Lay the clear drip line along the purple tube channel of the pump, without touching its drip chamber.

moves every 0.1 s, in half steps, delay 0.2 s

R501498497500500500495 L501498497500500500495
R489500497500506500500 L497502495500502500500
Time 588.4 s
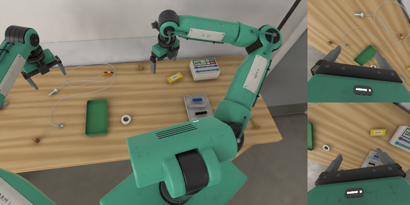C558 R517665399501600499576500565110e609624396 L400665375501600500576499565110e389622282

R473504496500514500488 L492508493500506500483
R448510495500526500500 L484516490500510500500
R425516494500538500487 L477524487500516500488
R410520492500548500500e414466522 L476530483500520500500
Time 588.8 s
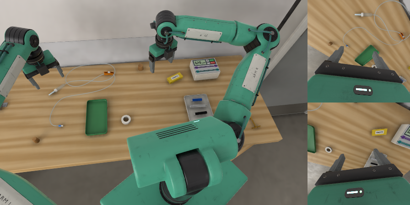C558 R514666399500600499581500559093e606623397 L399666374501600500578500562093e388623282

R403522491501552502488e405464517 L476534483500520500487
R402524492501552502500e402468515 L476534483500520500500
R402524492501554502487 L476534483500520500487
R402526492501554502500 L477536485500522500500
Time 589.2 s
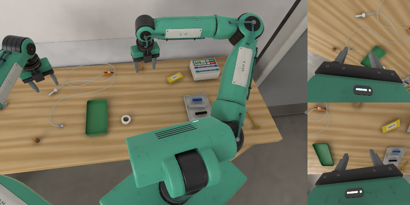C558 R494671398501600499596500528068e589616401 L393673371501600500586500551068e385627279

R400528493501554502487 L477538485500522500487
R400530493501554502500e394488499 L479538486500522500500
R402530492501554502488e393492494 L482540487500520500488
R404530493501552502500e396500491 L482540487501520502500
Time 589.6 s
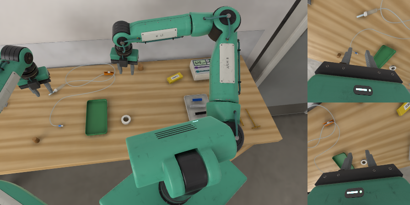C558 R473677397501600499599499488042e568611403 L388682368500600500593500536042e382632276

R405532495501552502500e397506488 L483540489501522502500
R405536495501554502500e398512485 L486542489500522500500
R407538494501554502500e399518482 L486542491500520500500
R409544493501554502500e401526479 L489542492500520500500
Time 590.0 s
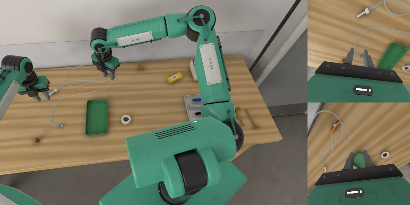C558 R452684396501600500587499451030e546610401 L384691366500600500598500521030e380636273

R411548494501554502500e404532475 L492542493500522500500
R419552495499552503500e408536473 L493542495500522500500
R428556496499550503500 L495540496500520500500
R445558497501544502500 L498534496500516500500
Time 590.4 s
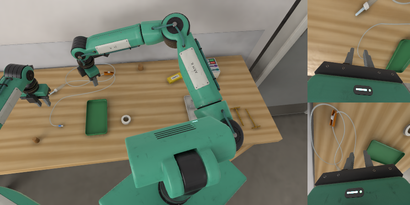C558 R432694395501600500561499421030e525615396 L382701365500600500600500505030e378641271

R461554498501536502500 L501530497500514500500
R479542499501528502500 L502520499501510502500
R493530499501520502500 L502512499501506502500
R499516498501510502500 L502506499500504500500
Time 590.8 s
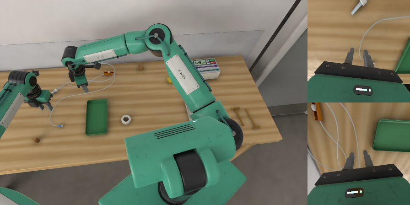C558 R421706394500600500534499406030e511622391 L381708364500600500600500493030e378646271

hold
hold
R503498501500500500500
hold
hold
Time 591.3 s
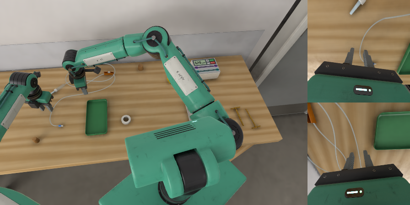C558 R420710394500600500528500404030e509625391 L381710364500600500600500491030e378647271

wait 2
R504496498 L504496498e503496505
Le503494505
R504496500 L504496498
hold
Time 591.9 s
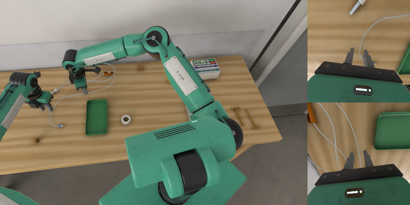C558 R421710394500600500528500404030e509624391 L381710364500600500600500491030e378646271

hold
R507512501 L505512502
R511526503 L509528504
R511532503 L510536506
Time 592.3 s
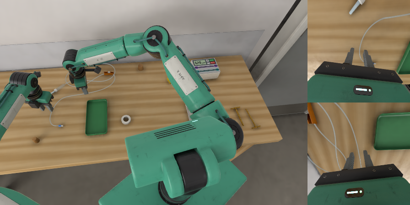C558 R421709394500600500528500404030e509624391 L381709364500600500600500491030e378645271

R507528501500500500496 L507530505500500500496
R504522498 L503522501
R502514499500500500496 L502514499500498500496
R502506499 L502506499
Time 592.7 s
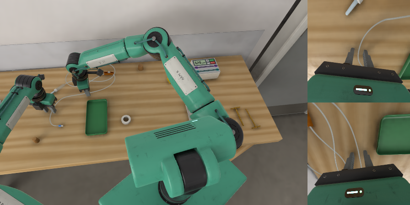C558 R422716395500600500528500404026e510627392 L382716366500600500600500491026e378649273

R502506499500500500496 L502506499501500502496
hold
R503506501500500500496 L500506500500500500496
hold
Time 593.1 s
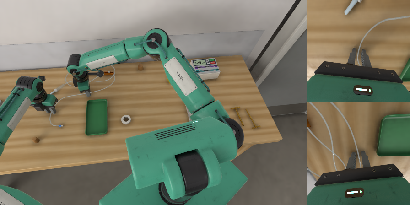C558 R423717395500600500528500404019e509628392 L383717365500600500600500491018e378650273

R500506500500500500496 L497504499501500502496
hold
R500506500501500502497 L500506500498500501497
hold
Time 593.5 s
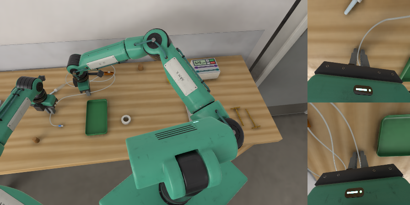C558 R423717395500600500527500404011e509628392 L383717365500600501600500491011e378650273

R502506499500500500497 L500506500500500500497
hold
hold
hold
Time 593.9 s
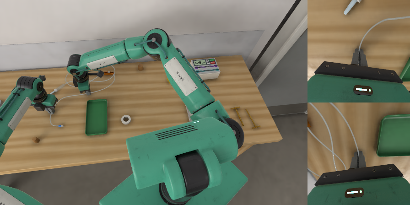C558 R423717395500600500527500404003e509628392 L383717365500600500600500491003e378650273

hold
R501506502500500500506 L499504498501500502506
hold
hold
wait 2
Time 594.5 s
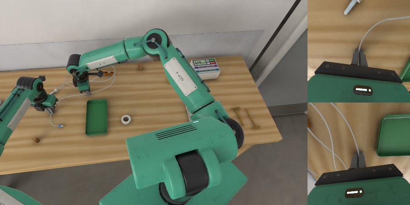C558 R423717395501600500527500404003e509628392 L383717365500600501600500491003e378650272

R503488501501500502508 L500488500498500501508
R503468501501498502500 L501468497498502501500
R508436498500492500500 L508434494500510500500e500466496
R518412495500486500500 L517412485500520500500e498458488
R530404493500480500500 L528404476500526500500e497458486
R541406492500476500500 L539408471500532500500e497456481
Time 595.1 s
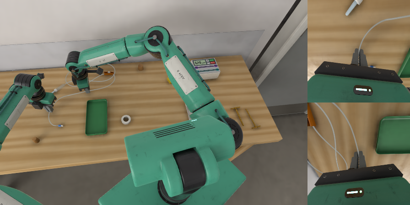C558 R423711395500600500530500405003e511624392 L383711365500600500599500488003e378647272

R553416486500474500500 L554416465500534500500e497462481
R563426479499474498500 L567426459498534501500e497472481
R576440472499474498500e565458509 L577440453497534499500e497474481
R582454467499474498500 L585454452499534498500e498478483
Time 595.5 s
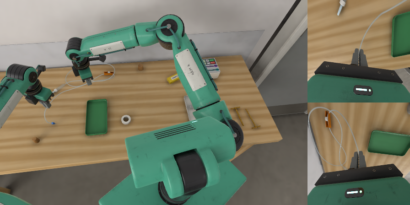C558 R431691393499600500546501411003e522613394 L391692359500600501594500467003e377637266

R583468464500476500500 L587470451499532498500e498488488
R579478466499478498500 L586480453500530500500e501488493
R569488471499480498500 L576488461499524498500e502492499
R555494476499484498500 L562494468499520498500
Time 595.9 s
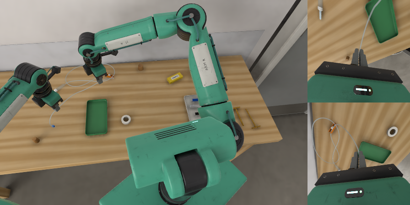C558 R447681387499600501562501421003e538605396 L408682349500600501583501444003e376632262

R538498483500488500500 L543498478499514498500
R525500487 L528500484500510500500
R512498494499498498500 L515500490
R505498497
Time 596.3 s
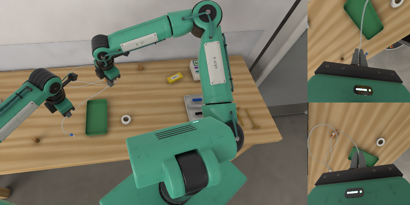C558 R459679382500600500571501430003e549603398 L421680343500600501573500432003e376630261

hold
hold
hold
hold
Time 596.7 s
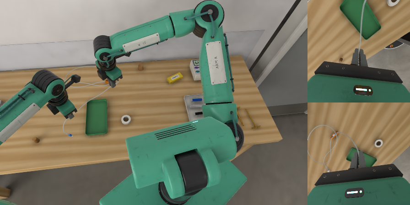C558 R461679381500600500572500430003e550603398 L423680342500600501572500431003e376630261

hold
hold
hold
hold
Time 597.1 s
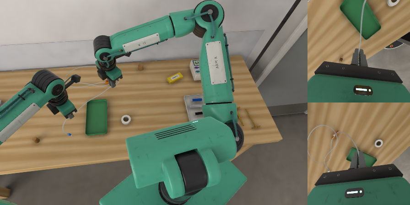C558 R461679381500600500572500430003e550603398 L423680342500600501572500431003e376630261

hold
hold
hold
hold
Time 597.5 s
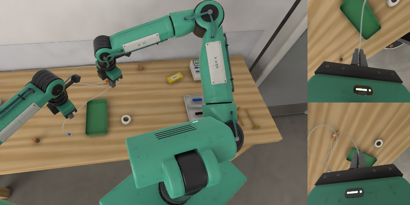C558 R461679381500600500572500430003e550603398 L423680342500600501572500431003e376630261

hold
hold
hold
hold
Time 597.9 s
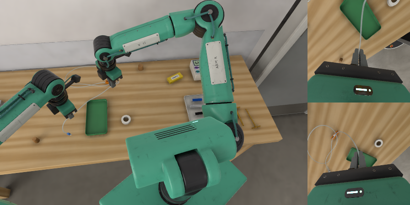C558 R461679381500600500572500430003e550603398 L423680342500600501572500431003e376630261

hold
hold
B500499497
B499496488
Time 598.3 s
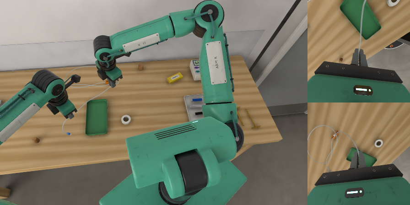C558 R461679381500600500572500430003e550603398 L423680342500600501572500431003e376630261

B497492475
B495488462
B493485451
B492482441
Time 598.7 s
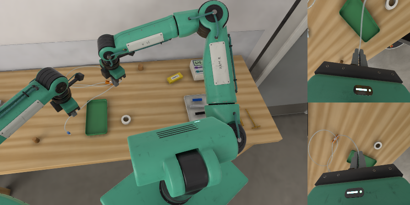C558 R466679384501600500569499428003e556603398 L427680346501600501570500428003e378630267

B491480433
B491478427
B490477424
B490477423
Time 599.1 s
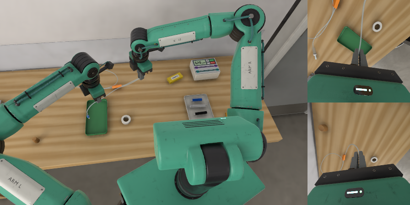C558 R497679395500600500556500417003e588603393 L452680364500600501556500417003e390630295

B490478425
B491479430
B492481437
B493484446
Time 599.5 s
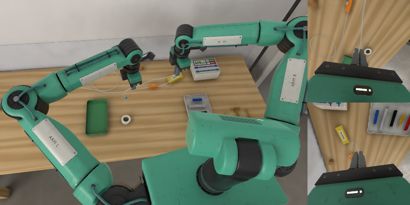C558 R539679401500600500536500407003e627603379 L488680381500600500536500407003e412630327

B494487456
B496490469
B498494483
hold
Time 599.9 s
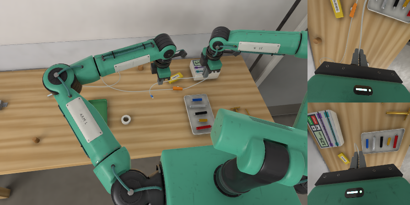C558 R570679399500600500520500402003e653603363 L517680388500600500520500402003e432630348

hold
hold
hold
hold
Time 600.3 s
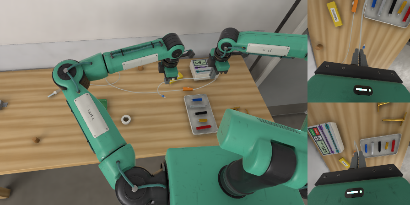C558 R576679398500600500517500401003e657603359 L522680389500600500518500402003e436630351

hold
hold
hold
hold
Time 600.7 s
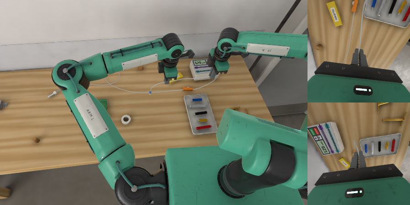C558 R576679398500600500517500401003e657603359 L522680389500600500518500402003e436630351

hold
hold
hold
hold
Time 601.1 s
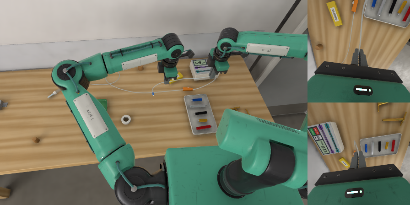C558 R575679398500600500517500401003e657603359 L522680389500600500518500402003e436630351

hold
hold
hold
hold
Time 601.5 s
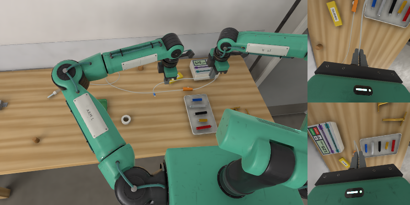C558 R575679398500600500517500401003e657603359 L522680389500600500518500402003e436630351

hold
hold
hold
hold
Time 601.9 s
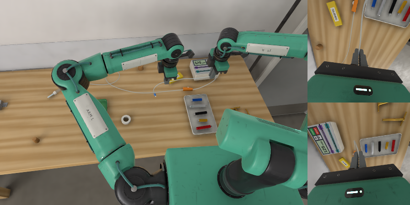C558 R575679398500600500517500401003e657603359 L522680389500600500518500402003e436630351

hold
hold
hold
R513508504 L513508504
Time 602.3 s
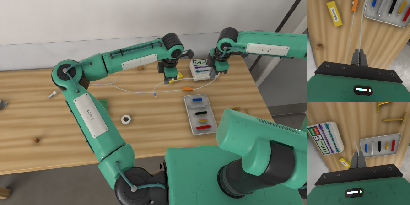C558 R575679398500600500517500401003e657603359 L522680389500600500518500402003e436630351

R532518515 L531518513
R558528529 L558526529
R576532542 L576530542
R586532553e543532491 L586534553e588514549
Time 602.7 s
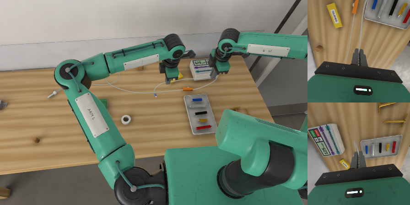C558 R578681400500600500517500401003e659605359 L524682390500600500518500402003e439631353

R587534559e536532495 L587534559e595514545
R581532566e525534501 L580532567e595518541
R574532574502500499500 L570532574
R559530580 L556530582
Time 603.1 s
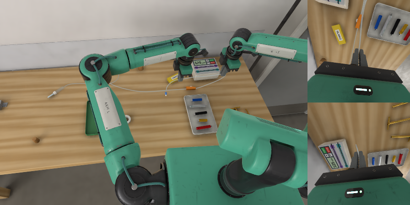C558 R595688411500600499517499401003e669612358 L542689401500600500518500402003e457634363

R547528582 L542528582
R527522574 L523522576
R511514562 L508516563
R501506545 L496508545
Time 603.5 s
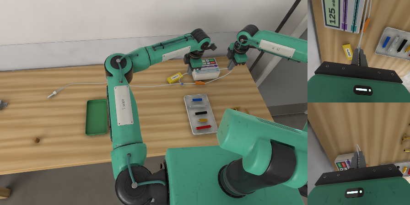C558 R609696428500600499517499401003e670619361 L555696418500600500518499402003e475639369

R496504527 L492502529e525502505
R497500513 L494500514
hold
R499498498
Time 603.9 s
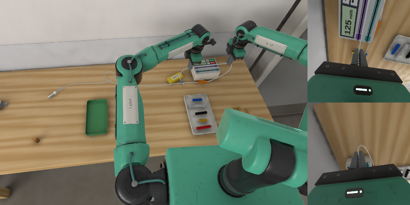C558 R610698439500600500517500401003e664623365 L556699429500600500518500402003e482642370

hold
hold
hold
hold
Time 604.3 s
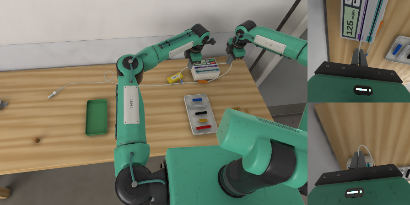C558 R610699439500600500517500401003e664623365 L556699430500600501518500402003e483642370

hold
hold
hold
hold
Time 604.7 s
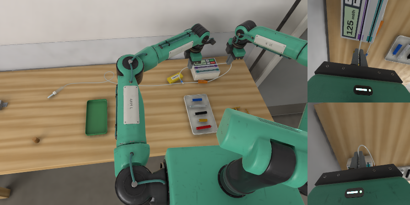C558 R610699439500600500517500401003e664623365 L556699430500600501518500402003e483642370

R497506499 L495508498
R497516499 L492516502
R497518499 L492518502
R499514498e490504507 L496516500
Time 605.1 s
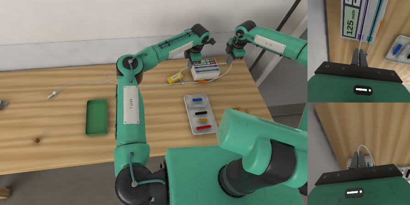C558 R610699439500600500517500401003e664624366 L556700430500600501518501402003e482642370

R498512496 L496514497
R498510496 L495512496
R496512497 L494512496
R492510497 L489510497
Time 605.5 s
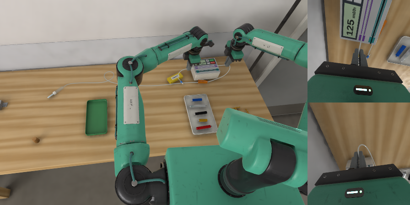C558 R610703439500600500517500401003e663625366 L555704430501600501518500402003e482644371

R489506497 L485506497
R487500496 L482502496
R486496494 L481500494
R487496496 L481498494
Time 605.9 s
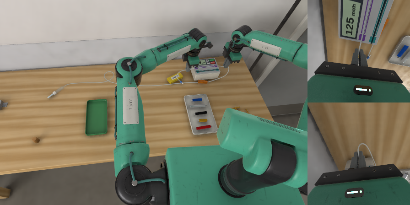C558 R608705439500600500517500401003e662626367 L554706430501600501518501402003e481645371

R488494495 L484496495
R491492496 L487494496
hold
hold
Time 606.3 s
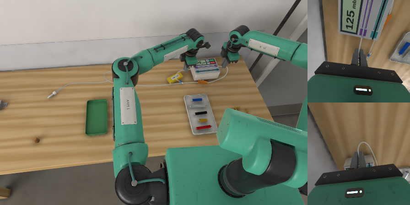C558 R606705439500600500517500401003e661625368 L551705430501600501518501402003e478645370

L496498497
hold
R498498496499498498490 L496498497498500501490
R498496496 L496498497
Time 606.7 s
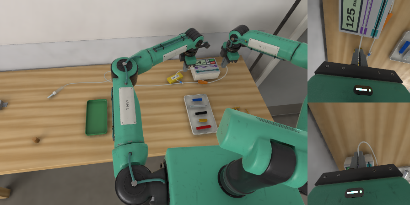C558 R605704439500600500517500401003e661625368 L550705429501600501518501402003e477645370

R498494496500500500527 L498496496501500502527
R499494498
L498496496500500500500
L499498498
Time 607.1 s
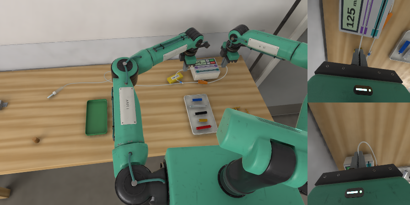C558 R605704439500600500518500402007e661625368 L550705429500600500518500402007e478645370

R496494497 L499494498
R498476496 L500476496
R499452494502500499514 L499452494500500500514e506474499
R499424489 L499424489e505462497
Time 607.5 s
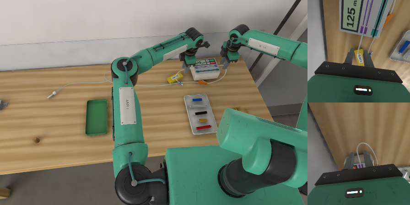C558 R605704439500600500517500402029e661625368 L550704429500600500518500402030e478645370

R500402482500500500536 L500404482500500500531e504450494
R501394475 L500394473
R500398469500500500515e504454478 L500398469500500500515
R501420472 L500422473
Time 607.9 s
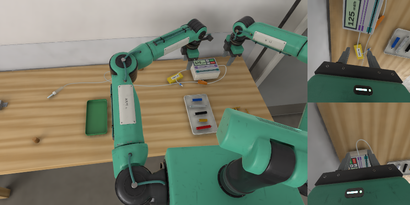C558 R605689437500600500517500402065e662618364 L550690428500600500518500402065e477636369

R500446478499500498500 L500448478
R501474488 L499476489
L498490496
hold
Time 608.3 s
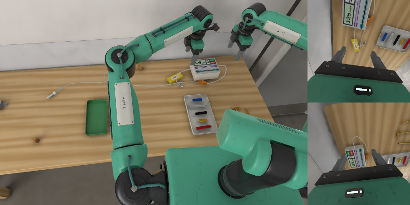C558 R606672431500600500517500402080e665610359 L551673422500600500518500402080e476628367

hold
hold
hold
R496498497 L496500497
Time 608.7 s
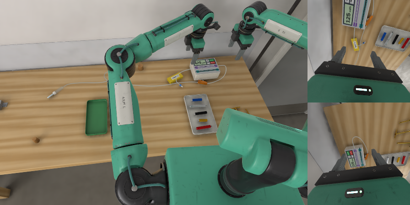C558 R606671431500600500517500402080e665610359 L551672422500600500518500402080e476627367

hold
R496496497
hold
L498498496
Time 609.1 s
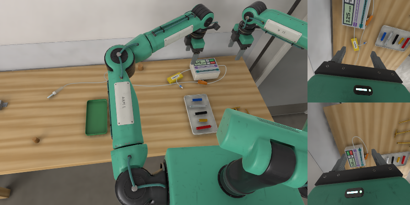C558 R605671431500600500517500402080e665610359 L551672422500600500518500402080e476627367

hold
hold
hold
hold
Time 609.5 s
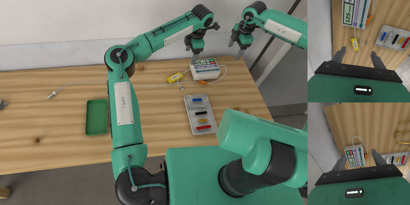C558 R605671431500600500517500402080e664610359 L551672422500600500518500402080e476627367

hold
hold
hold
hold
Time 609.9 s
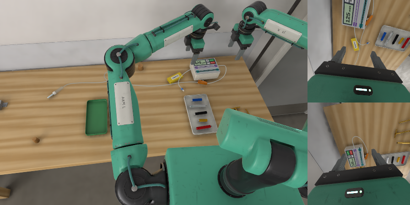C558 R605671431500600500517500402080e664610359 L551672422500600500518500402080e476627367

hold
hold
hold
hold
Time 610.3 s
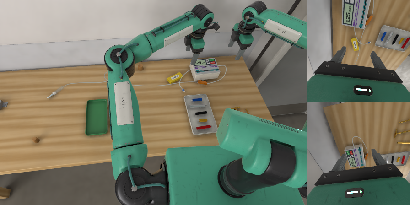C558 R605671431500600500517500402080e664610359 L551672422500600500518500402080e476627367

hold
hold
hold
hold
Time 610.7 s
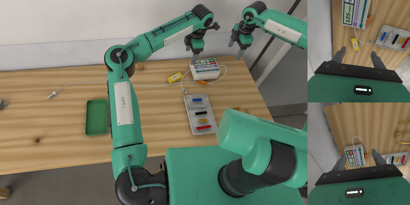C558 R605671431500600500517500402080e664610359 L551672422500600500518500402080e476627367

hold
hold
hold
hold
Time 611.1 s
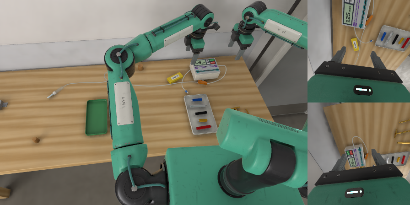C558 R605671431500600500517500402080e664610359 L551672422500600500518500402080e476627367

hold
hold
hold
hold
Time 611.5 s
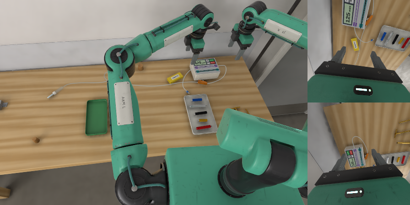C558 R605671431500600500517500402080e664610359 L551672422500600500518500402080e476627367

hold
hold
hold
hold
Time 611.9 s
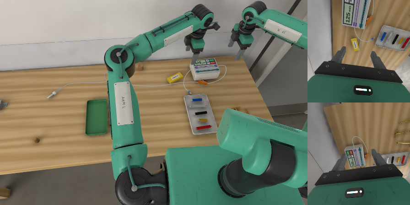C558 R605671431500600500517500402080e664610359 L551672422500600500518500402080e476627367

hold
hold
hold
hold
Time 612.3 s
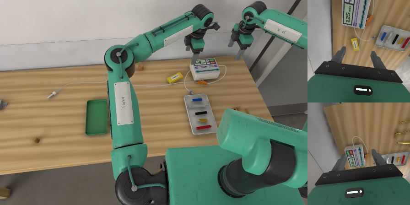C558 R605671431500600500517500402080e664610359 L551672422500600500518500402080e476627367

hold
hold
hold
hold
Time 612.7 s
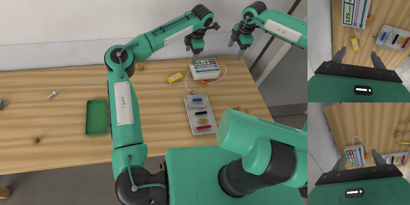C558 R605671431500600500517500402080e664610359 L551672422500600500518500402080e476627367

hold
hold
hold
hold
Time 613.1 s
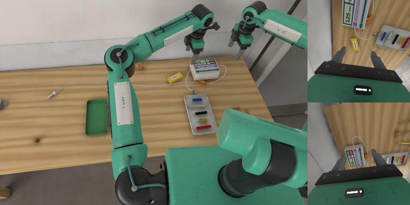C558 R605671431500600500517500402080e664610359 L551672422500600500518500402080e476627367

hold
hold
hold
hold
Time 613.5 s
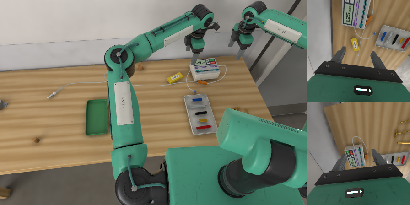C558 R605671431500600500517500402080e664610359 L551672422500600500518500402080e476627367

hold
hold
hold
hold
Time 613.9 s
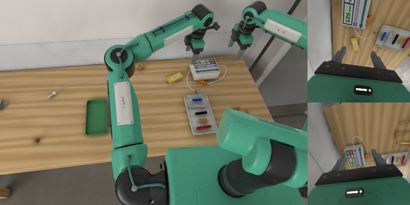C558 R605671431500600500517500402080e664610359 L551672422500600500518500402080e476627367

hold
hold
hold
hold
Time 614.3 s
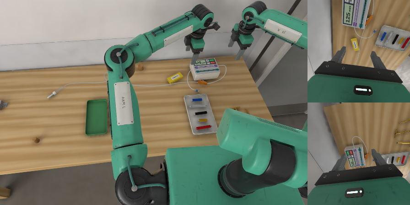C558 R605671431500600500517500402080e664610359 L551672422500600500518500402080e476627367

hold
hold
hold
hold
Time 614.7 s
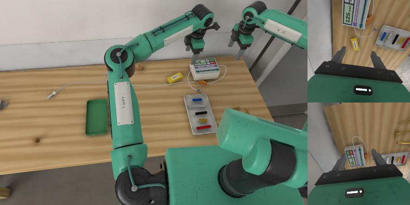C558 R605671431500600500517500402080e664610359 L551672422500600500518500402080e476627367

hold
hold
hold
hold
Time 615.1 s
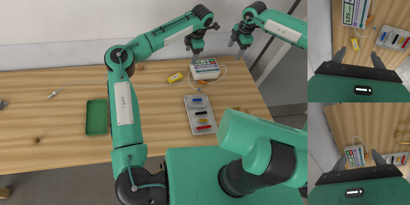C558 R605671431500600500517500402080e664610359 L551672422500600500518500402080e476627367

done
